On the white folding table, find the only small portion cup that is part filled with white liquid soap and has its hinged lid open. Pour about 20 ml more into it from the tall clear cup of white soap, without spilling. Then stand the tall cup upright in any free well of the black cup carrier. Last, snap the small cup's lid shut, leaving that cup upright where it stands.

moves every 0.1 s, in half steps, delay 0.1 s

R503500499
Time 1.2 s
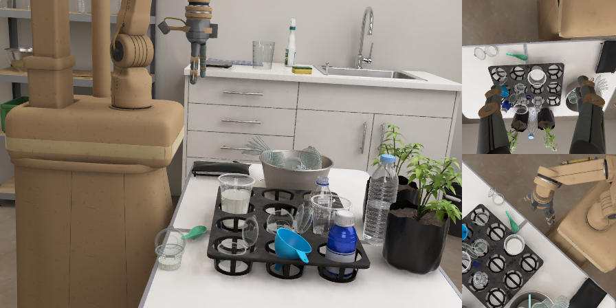C516 R480534540500600500504500600106t500437622i510562623m490562623e444470577

R503502499502502501500
R503506497506508502500
R504514495510516502500
R505522493516526502500
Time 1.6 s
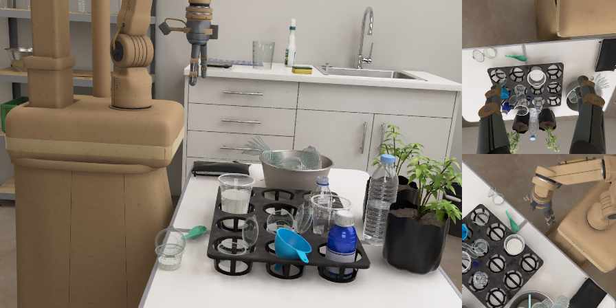C516 R481536539499600504510496599106t500437622i510562623m490562623e445470575

R506532489522538504500
R507540488530548505500
R507546486535554504500
R509550486537558505500
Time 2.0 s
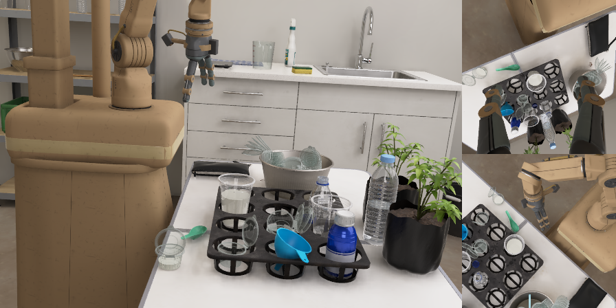C516 R482544537502597526543476587106t500437622i510562623m490562623e451475564

R509550486537560505500
R507550488537562505500
R507552488538562506500
R507552488538560506500
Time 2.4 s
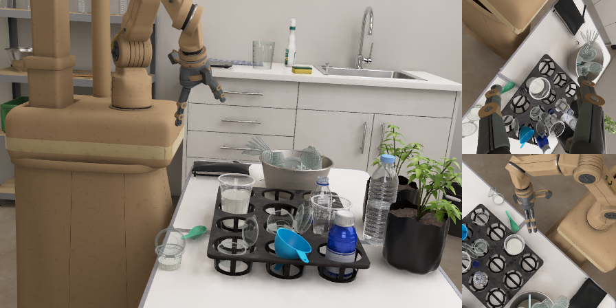C516 R484555535516585550577458547106t500437622i510562623m490562623e453484550

R507552488536560507500
R506550489536560507500
R506550489537562505500
R506552489537562505500
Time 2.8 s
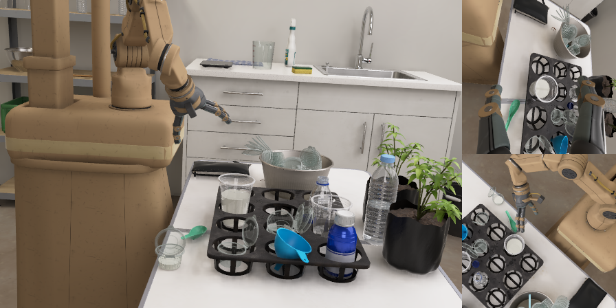C516 R485566533539570560589456494106t500437622i510562623m490562623e450494540

R505552491537560505500
R505552491536560507500
R505550491538562507500
R507550492538562506500
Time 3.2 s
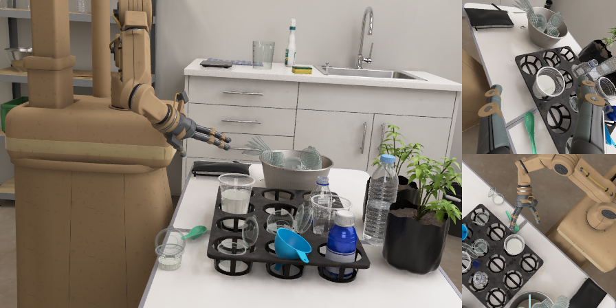C516 R487578531564555554576469443106t500437622i510562623m490562623e445504533

R507550492534558506500
R505548493534556506500
R504540495530548507500
R506532496524538504500
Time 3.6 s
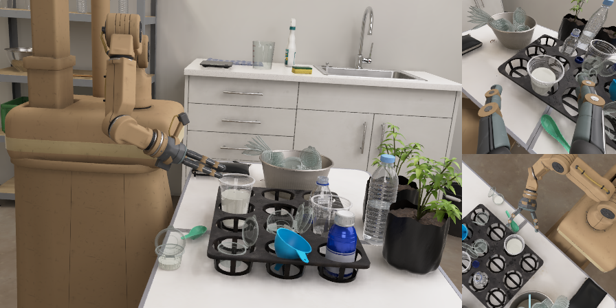C516 R488588529581545537545491411106t500437622i510562623m490562623e440513529

R505524498516528504500
R503514499509518503500
R503508499504510501500
hold
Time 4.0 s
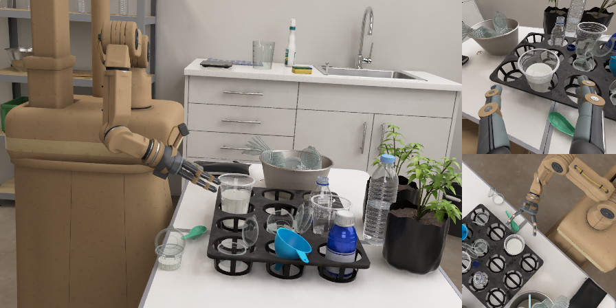C516 R489591529585544528531500405106t500437622i510562623m490562623e439515529

R502500501500500500500
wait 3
R503500499
R504500499
hold
hold
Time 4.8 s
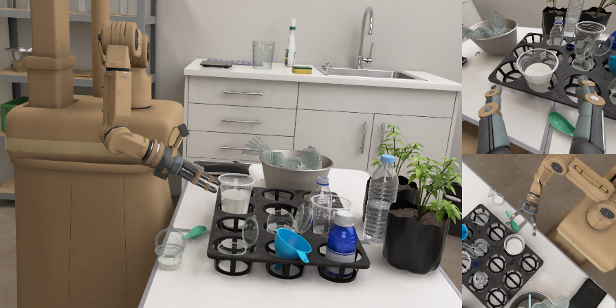C516 R489591529586544528531500405106t500437622i510562623m490562623e440516529

hold
R508506503t500506500i500494500m500494500
R515512505t500512500i500488500m500489500
R526520510t500511500i500489500m500489500
R536528513t500510499i500490499m500490499
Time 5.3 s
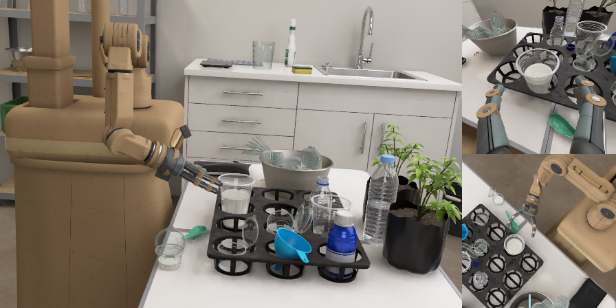C516 R491593529586544528531500405095t500445623i510554624m490554624e442518529

R543532516t500499500i500501500m500499500
R547532517t500503501i500497501m500497501
R545528516t500498500i500498500m500498500
R539524514t500502499
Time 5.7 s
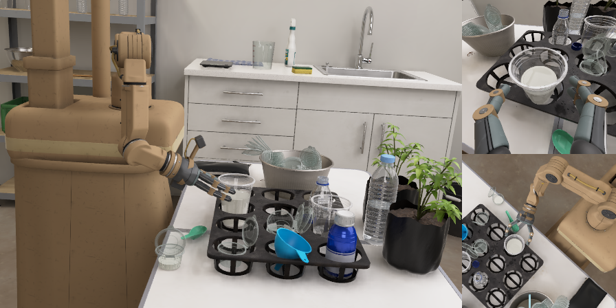C516 R500599532586544528531500405087t500448623i510550624m490550624e448523529

R530518511t500501499i500502499m500502499
R519510505t500505500i500499500m500498500
R510504502t500501500i500499500m500499500
Rt500502500
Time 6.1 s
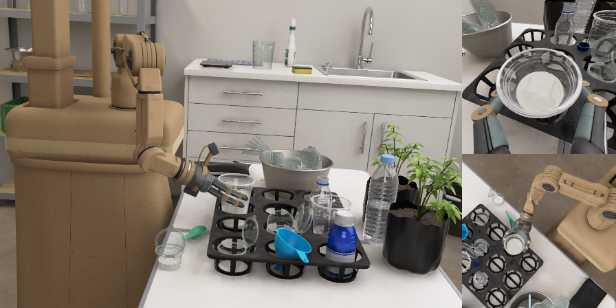C516 R506603535586544528531500405083t500451622i510548623m490548623e454526531

Rt500505500i500495500m500495500
Rt500501500i500499500m500499500
Rt500501500i500499500m500499500
Rt500503500i500496500m500496500
hold
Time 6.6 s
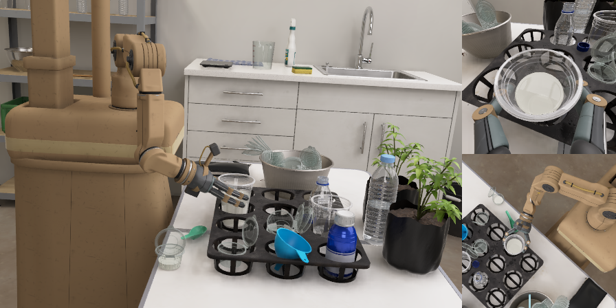C516 R507603535586544528531500405076t500454622i510545623m490544623e454526531

Rt500504500i500496500m500496500
Rt500503500i500496500m500495500
Rt500498500i500496500
Rt500499500i500499500m500500499
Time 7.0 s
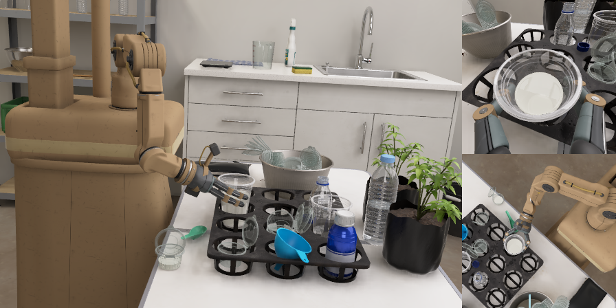C516 R507603535586544528531500405069t500457622i510541623m490540623e454526531

Rt500504500i500498500m500498500
Rt500510500i500496500m500496500
Rt500511500i500495500m500493500
Rt500509500i500494500
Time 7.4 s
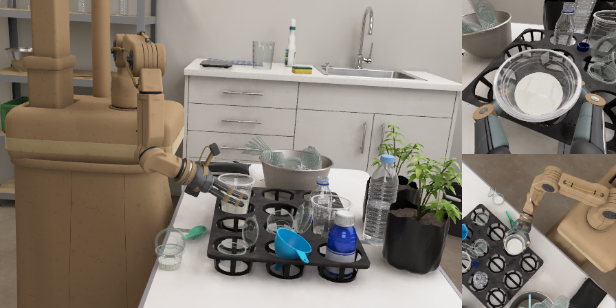C516 R507603535586544528531500405067t500459622i510540623m490540623e454526531

R500490500t500510500i500492500m500491500
R500478500i500491500
R502458501m500491500
R501440498
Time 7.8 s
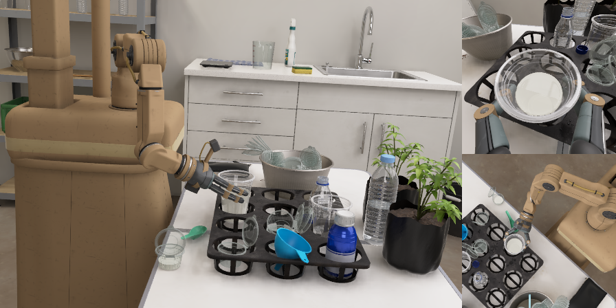C516 R507598535586544528531500405066t500459622i510539623m490539623e454521531

R498434495501502503500
R492438493503504503500
R484456486506508506500
R477476477509514510500
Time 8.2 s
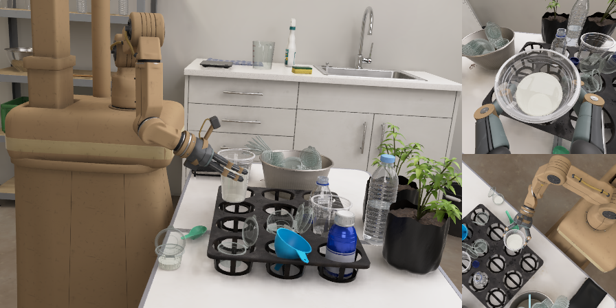C516 R504585533585546525527503404065t500459622i510539624m490538623e452508533

R469488468510520514500
R461496462513524517500
R457498459514524520500
R458500457514526520500
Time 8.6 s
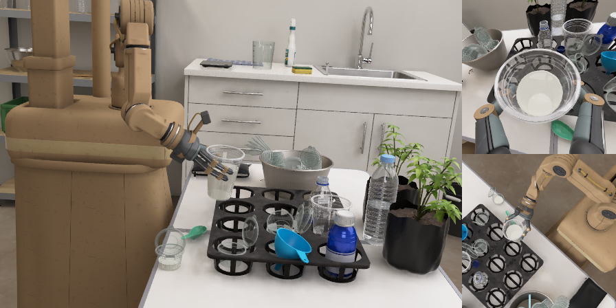C516 R496584525582555516510515402065t500459622i510539624m490538623e446503534

R456500456514526520500
R456498456513526522500
R456498456513526522500
R456498456513526522500
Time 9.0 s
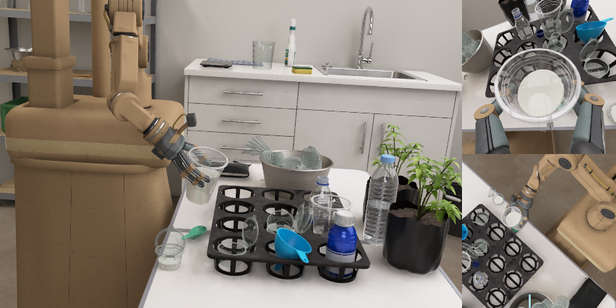C516 R485584515575566507487525404065t500459622i510539624m490538623e441499535

R456504456513526522500
R458512457511528521500
R458524457512528519500
R459536460514526520500
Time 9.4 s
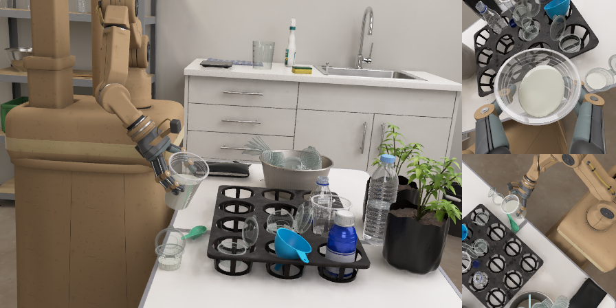C516 R475587505565576500463531412065t500459622i510539623m490538623e438499534

R464544464512522519500
R468544465509520516500
R472540471508518514500
R478534479507514511500
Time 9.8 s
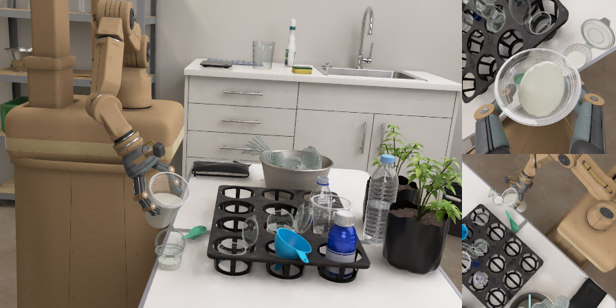C516 R467597498555584497447532422065t500459622i510539623m490538623e436507531

R486522486505510508500
R493512491502506507500
R498506495
hold
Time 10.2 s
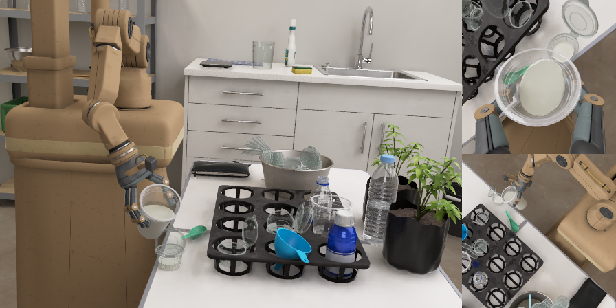C516 R465601495551586496442532425065t500459622i510539623m490538623e436509530

hold
hold
hold
hold
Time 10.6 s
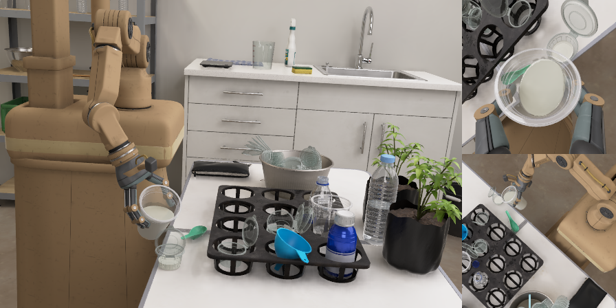C516 R465601495551586496442531425065t500459622i510539623m490538623e436510530

hold
R502498501502500501500
hold
hold
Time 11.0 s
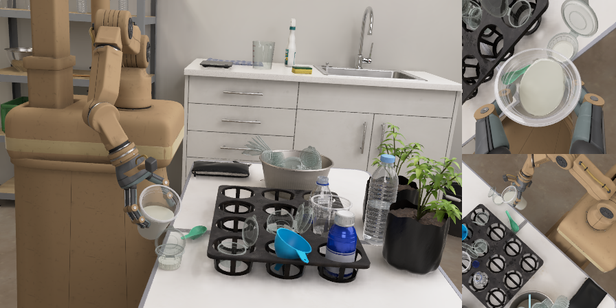C516 R465601495551586497442532425065t500459622i510539623m490538623e436510530

hold
hold
hold
hold
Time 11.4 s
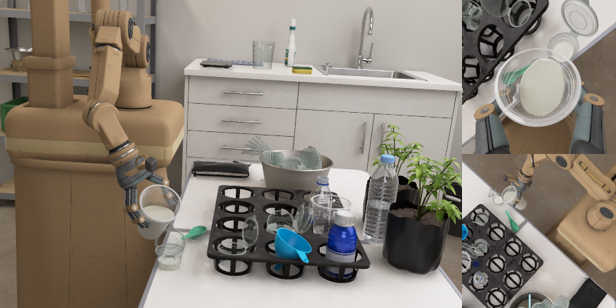C516 R465601495551586497442532425065t500459622i510539623m490538623e436510530

hold
hold
hold
R502500501504500501500
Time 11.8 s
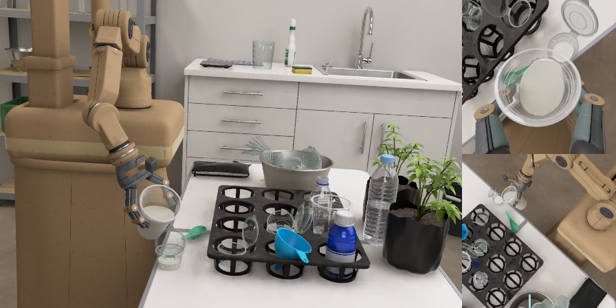C516 R465601495551586497442532425065t500459622i510539623m490538623e436510530

R503502499507500505500
R506502494509500505500
R509504493512500507500
R508506495516498508500
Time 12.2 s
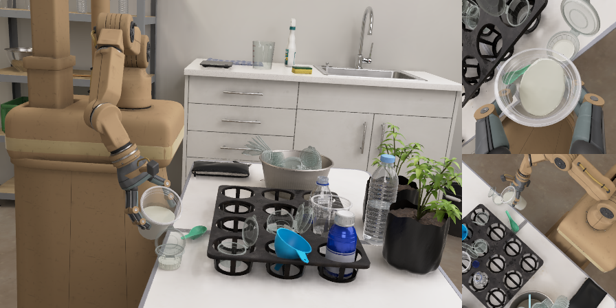C516 R466601495548588502441534427065t500459622i510539623m490538623e437512530

R506504494516498508500
R507504492514500509500
R507504492514500509500
R506504496512500507500
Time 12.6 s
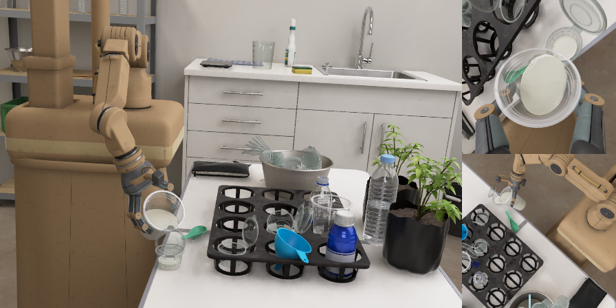C516 R467603493542590513439539431065t500459622i510539623m490538623e439518528

R505502498507500505500
R503500499
R501498498502500501500
hold
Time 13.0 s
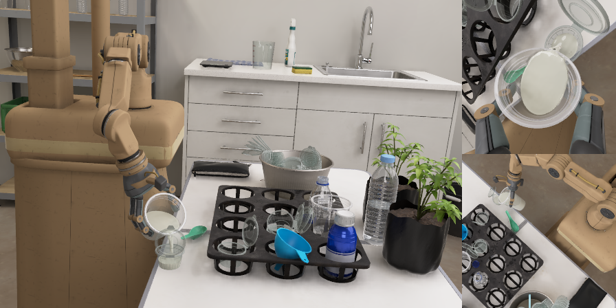C516 R467603493540590518438541433065t500459623i510539623m490538623e441524528

R502500501
hold
hold
hold
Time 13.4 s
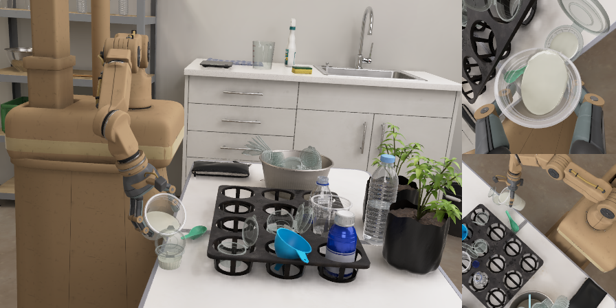C516 R467603493540590518438541433065t500459623i510539623m490538623e441524528

hold
hold
hold
hold
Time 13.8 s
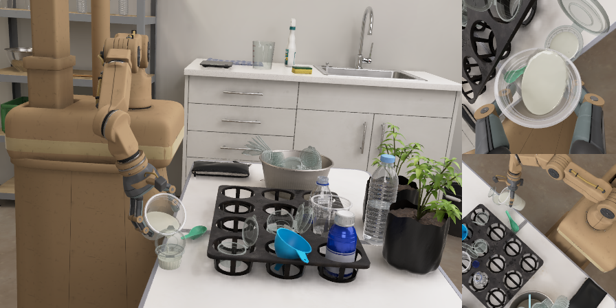C516 R467603493540590518438541433065t500459623i510539623m490538623e441524528

hold
hold
hold
hold
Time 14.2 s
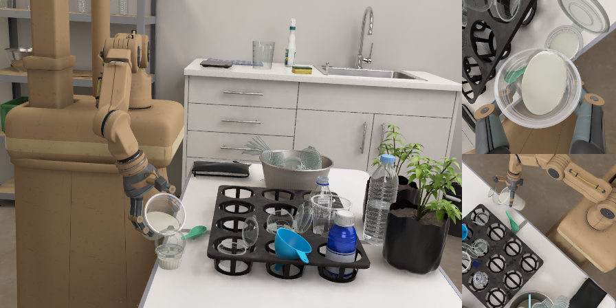C516 R467603493540590518438541433065t500459623i510539623m490538623e441524528

hold
hold
hold
hold
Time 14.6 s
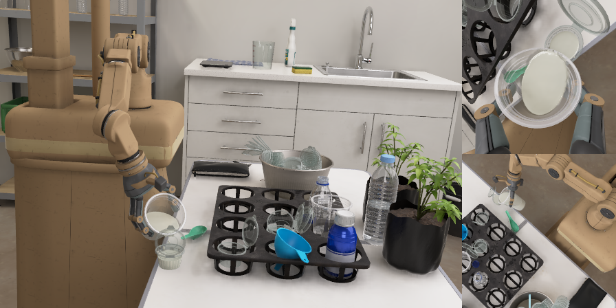C516 R467603493540590518438541433065t500459623i510539623m490538623e441524528

hold
hold
R502500501502500501500
hold
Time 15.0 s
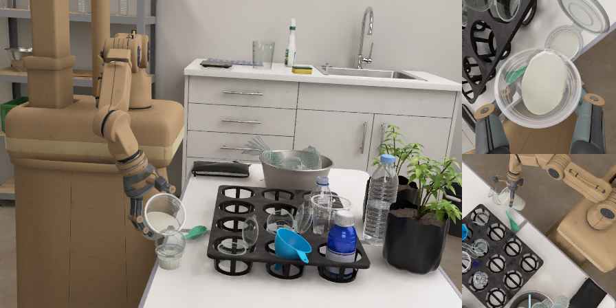C516 R467603493540590518438541433065t500459623i510539623m490538623e441525528

hold
R500498500
hold
hold
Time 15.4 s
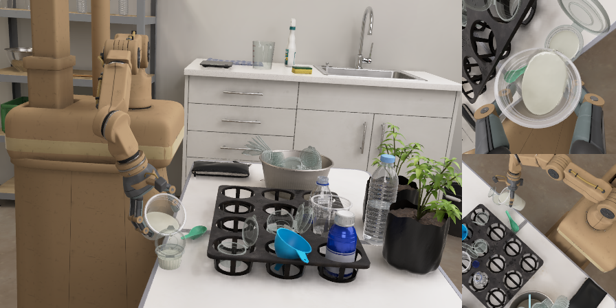C516 R467603493540590518438541434065t500459623i510539623m490538623e441525528

hold
R501498503498500499500
R501496503494498498500
R501492504487498495500
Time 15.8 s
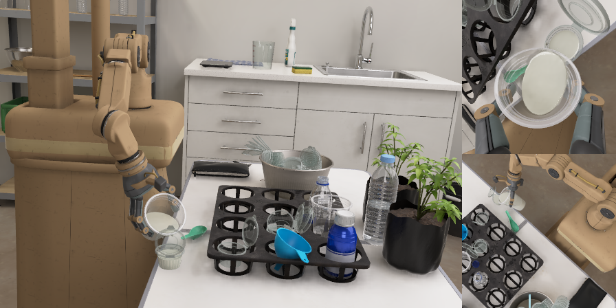C516 R467603493540590517438540432065t500459623i510539623m490538623e440523528

R500490506482500491500
R498490506482500491500
R498492506485500495500
R499494504489500496500
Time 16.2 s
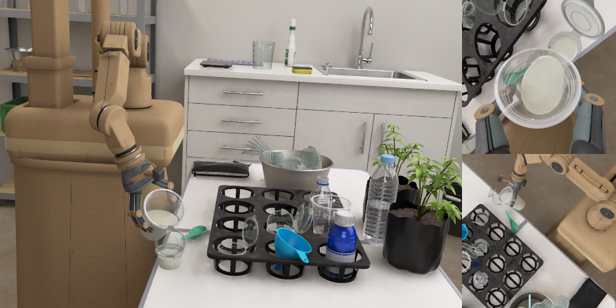C516 R467601494546589505441534427065t500459623i510539623m490538623e439514529

R499496502491500497500
R502496501491500495500
R502494501493498495500
R501494503493498495500
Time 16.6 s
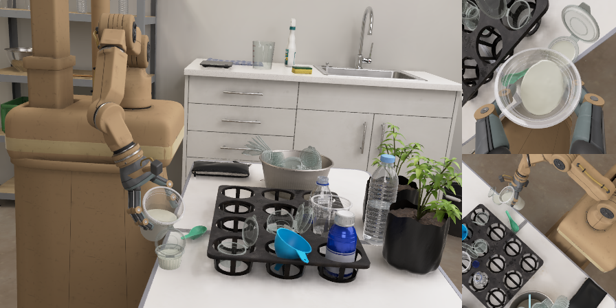C516 R467601494549587499442531425065t500459623i510539623m490538623e438511530

R502492505491498495500
R508486514493496495500
R515480523494492494500
R524470534495486492500
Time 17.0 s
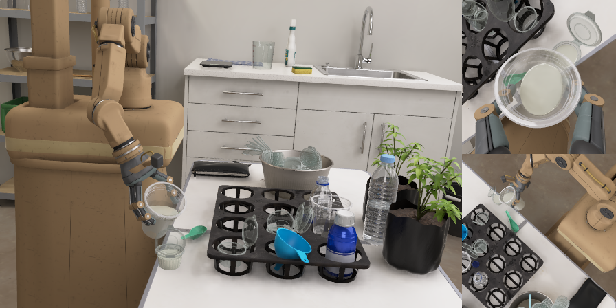C516 R468598496552585496445530422065t500459623i510539623m490538623e437509530

R528462544493480489500
R531458550494478487500
R534458553493476485500
R538462559491472484500
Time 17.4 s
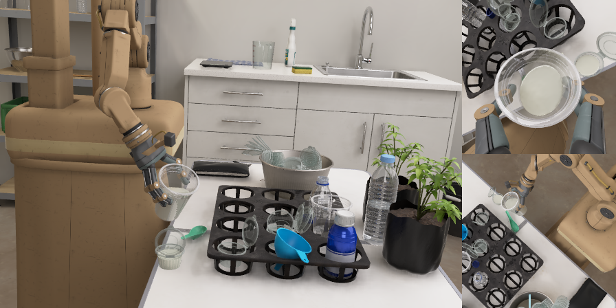C516 R474590505559580499460529413065t500459623i510539623m490538623e439500534

R542470564491470484500
R544482567492470482500
R544490567492470482500
R544496567492470482500
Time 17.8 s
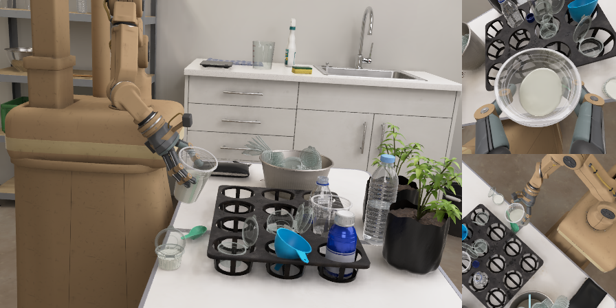C516 R483584519568573507483525405065t500459623i510539623m490538623e441495537

R544500567492470482500
R544502567492470482500
R544502567492468482500
R544502567492468482500
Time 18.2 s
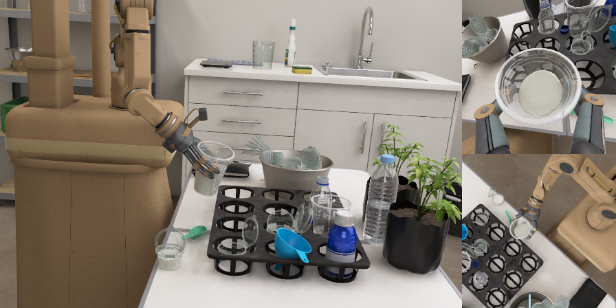C516 R494584536575563520512517402065t500459623i510539624m490538623e448497538

R544502567492470482500
R544502567492470482500
R542502564492470482500
R537504556493474485500
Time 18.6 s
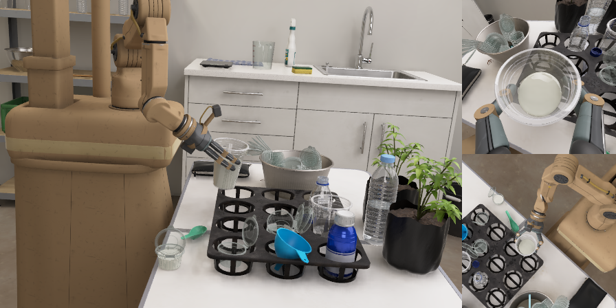C516 R502584549577556531532508406065t500459623i510539624m490538623e455499538

R532508548494478487500
R524522534495484490500
R515538523498490493500
R507550511
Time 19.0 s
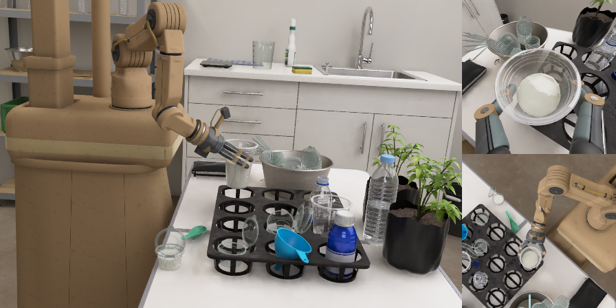C516 R509589559576551540546500411065t500459623i510539624m490538623e464507539

R501558503500498500500
R500552500
R500540500
R501528498
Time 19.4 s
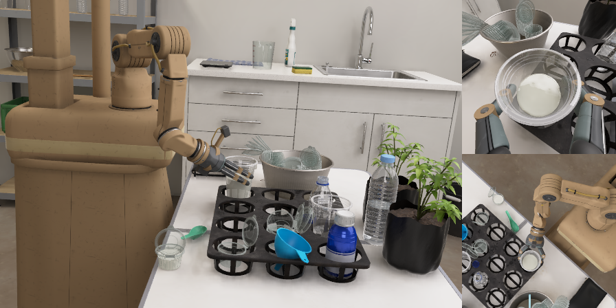C516 R509600560576550541547500412065t500459623i510539624m490538623e466519537

R501520498
R500510500
hold
hold
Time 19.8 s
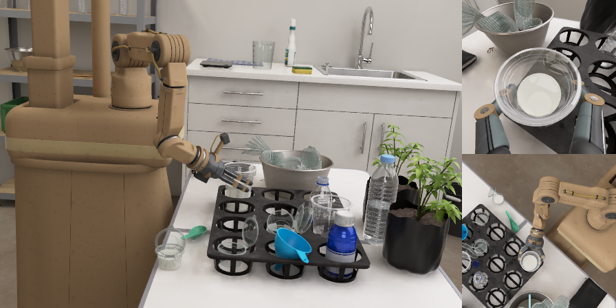C516 R509603560576550541547500412065t500459622i510539623m490538623e466521537

hold
hold
hold
hold
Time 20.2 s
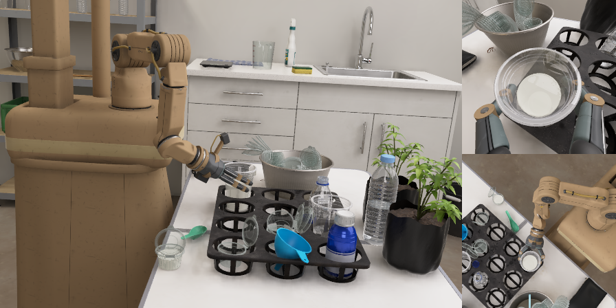C516 R509603560576550541547500412065t500459622i510539623m490538623e466521537

Rt500509500i500493500m500493500
Rt500504500i500497500m500497500
Rt500499500i500501500m500501500
Ri500501500m500501500
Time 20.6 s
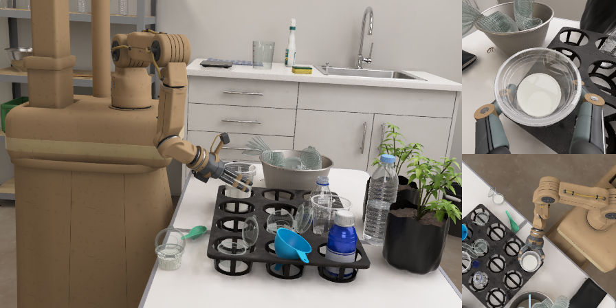C516 R509603560576550541547500412067t500458622i510540623m490539623e466521537

Rt500498500i500502500m500502500
Rt500498500i500502500m500502500
Rt500496500i500504500m500505500
Rt500490500i500510500m500510500
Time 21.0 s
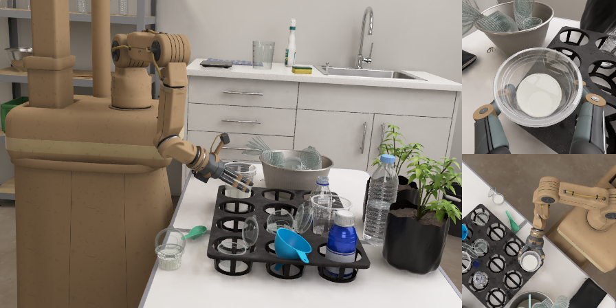C516 R509603560576551541547500412071t500456622i510542623m490541623e466521537

Rt500487500i500515500m500515500
Rt500484500i500518500m500518500
Rt500490500
Ri500506499
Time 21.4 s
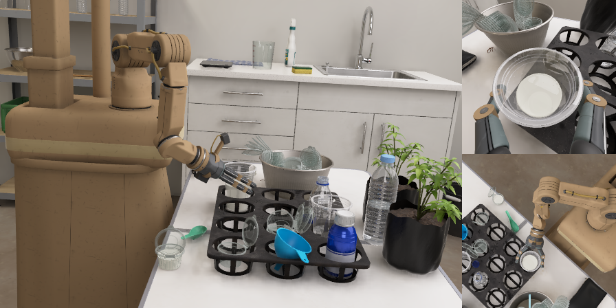C516 R509603560576551541547500412106t500439623i510562624m490561624e466521537

Rt500497500
hold
hold
R493496495
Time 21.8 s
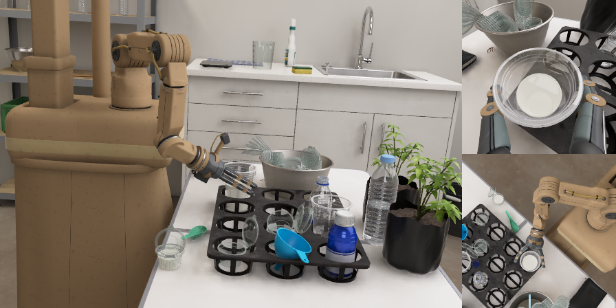C516 R509603560576551541547500412106t500436623i510562623m490563624e466521537

R483488489
R465476479
R450466467499502502500
R451464452498504506500
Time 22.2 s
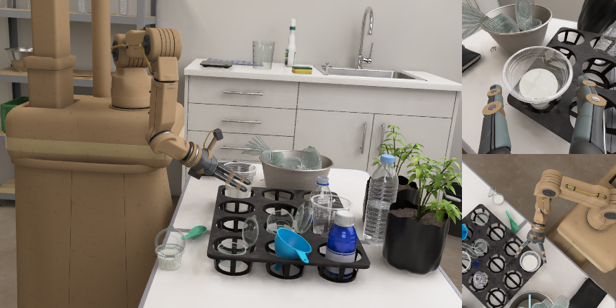C516 R502598555576551540546500411106t500436623i510562623m490563624e458516533

R461466439498508512500
R469466423496514518500
R475468412494518521500
R477472404496520524500
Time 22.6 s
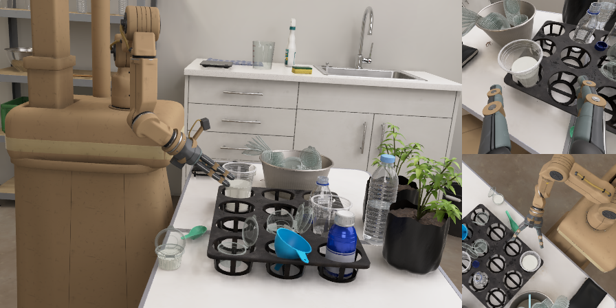C516 R493591539573561531538502407106t500436623i510562623m490563624e449504534

R477474400495522526500
R478480398493522525500
R478488398493522525500
R478496398493522525500
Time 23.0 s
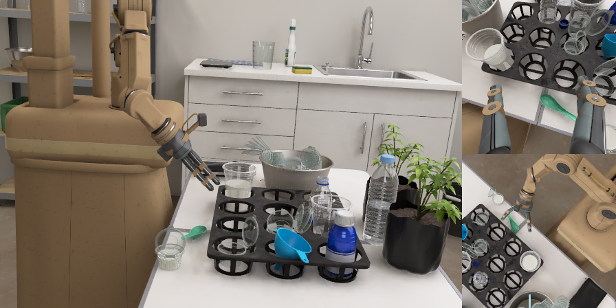C516 R487587517564575517522504403106t500436623i510562623m490563624e446499535

R478500396493522525500
R478504398493522525500
R479508401493522525500
R483508413494518523500
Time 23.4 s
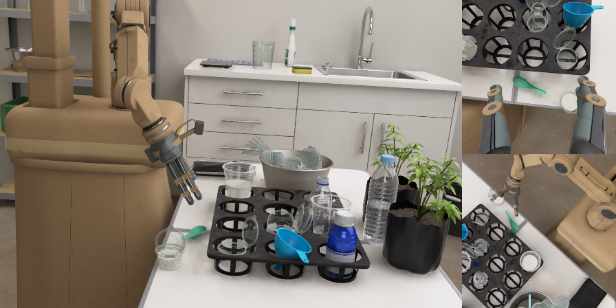C516 R482587497552585506508503400106t500436623i510563623m490563624e445503533

R486508429493514519500
R491506450495512513500
R496504471497508508500
R498502487
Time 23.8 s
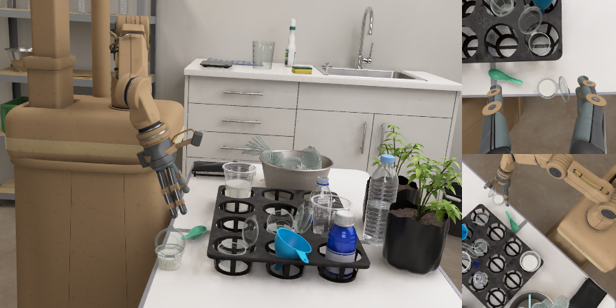C516 R478588482541591499497500400106t500436623i510563623m490563624e446513530

hold
R503502499
R503502499499500502500
hold
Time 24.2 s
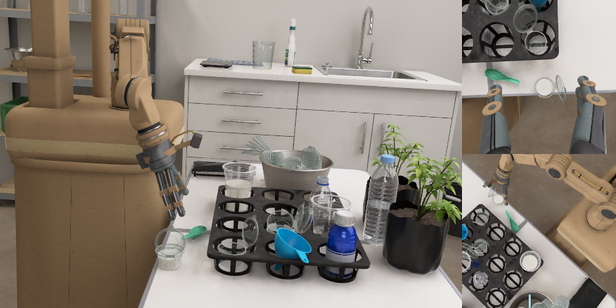C516 R478589482540591498496500400106t500436623i510563623m490563624e446514530

hold
R502508501
R502518501
R502530501
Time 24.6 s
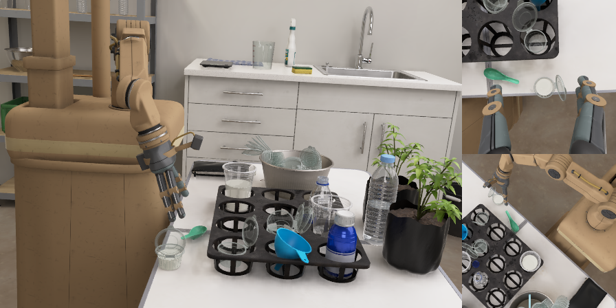C516 R478591482540592498497499400106t500436623i510563623m490563624e446515530

R501538503501500498500
R500536511
R499530521
R499518532
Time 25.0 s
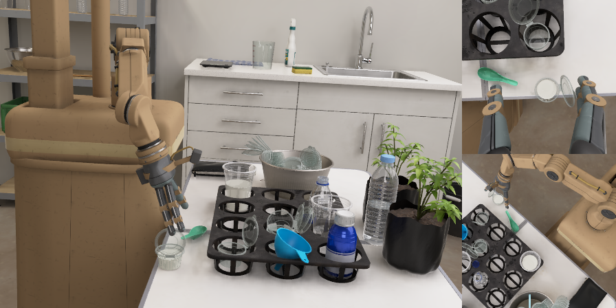C516 R478598484541591498496500400106t500436623i510563623m490563624e446518529

R496512539
R496514541
R494520538
R497524531
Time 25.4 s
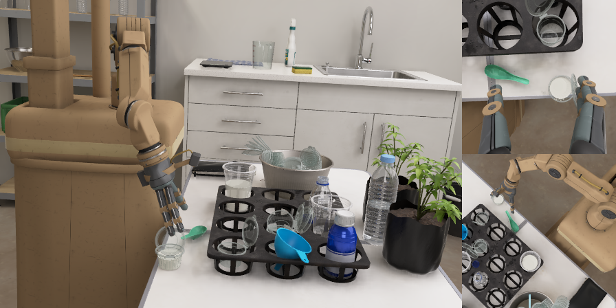C516 R477601491541591498496500400106t500436623i510563623m490563624e446513530

R498526523
R499526515
R500524511
R502518507
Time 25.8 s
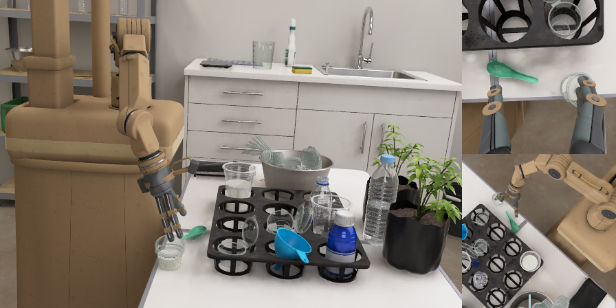C516 R476607496541591498496500400106t500436623i510563623m490563624e447514530

R501514503
R502512501
R502510501
hold
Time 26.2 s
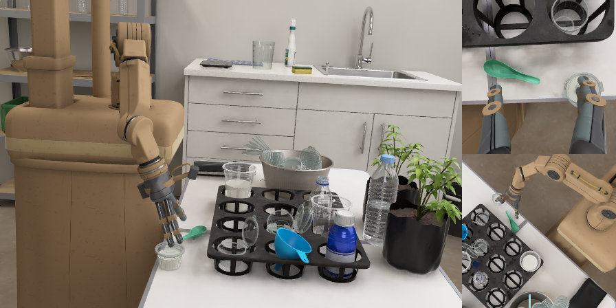C516 R477610497541591498497499400106t500436623i510563623m490563623e447516530

hold
hold
R502492501
R502478501m500498499
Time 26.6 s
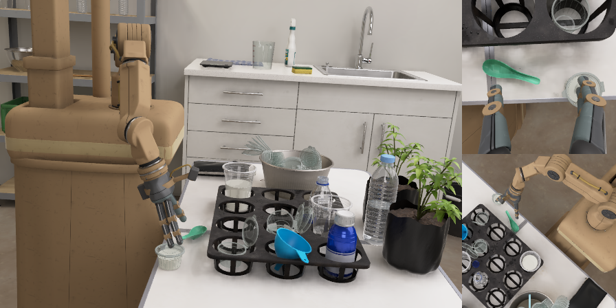C516 R476609497541591498497499400106t500436623i510563623m490563623e447516530

R500456500m500499499
R496436501
R492418499m500501500
R489412500
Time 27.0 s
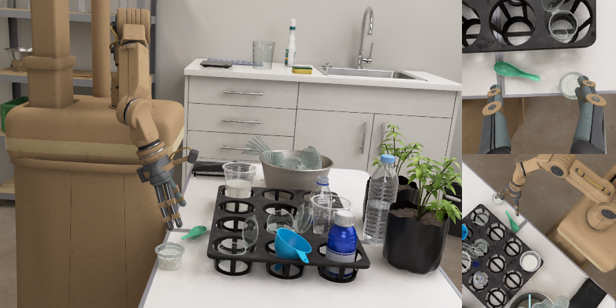C516 R475596496541591498496499400106t500436623i510563623m490562623e445505533

R487418502
R489428500
R494450500
R496470501
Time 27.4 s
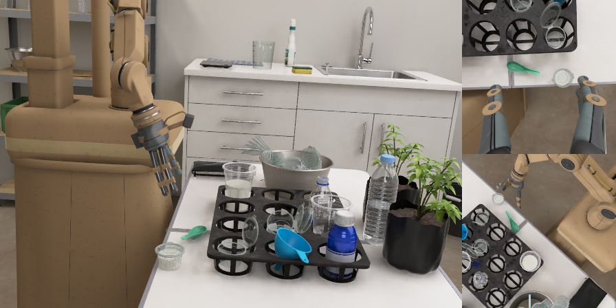C516 R473580497541591498496500400106t500436623i510563623m490562623e443494538

hold
R502498501
hold
hold
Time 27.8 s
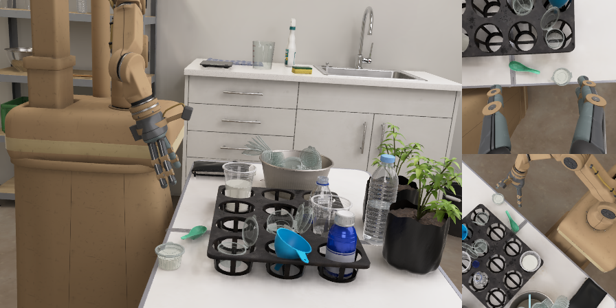C516 R472579497541591498496500400106t500436623i510563623m490562623e443493538

hold
hold
hold
hold
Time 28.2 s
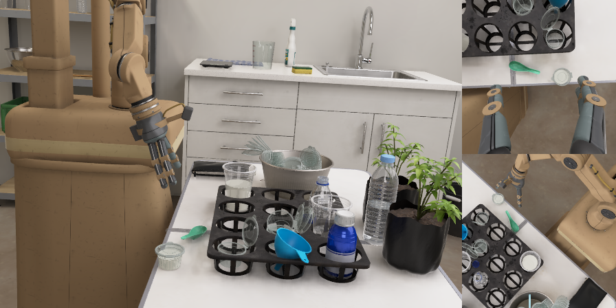C516 R472579497541591498497500400106t500436623i510563623m490562623e443493538

hold
hold
hold
hold
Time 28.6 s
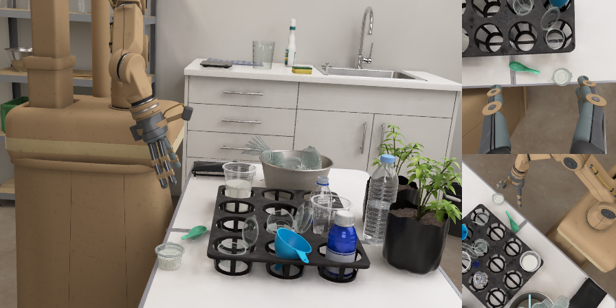C516 R472579497541591498497500400106t500436623i510563623m490562623e443493538

hold
hold
hold
hold
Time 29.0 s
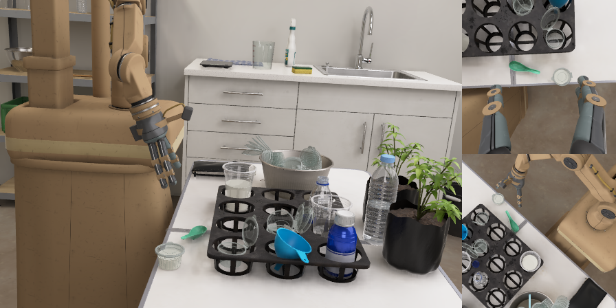C516 R472579497541591498497500400106t500436623i510563623m490562623e443493538

done
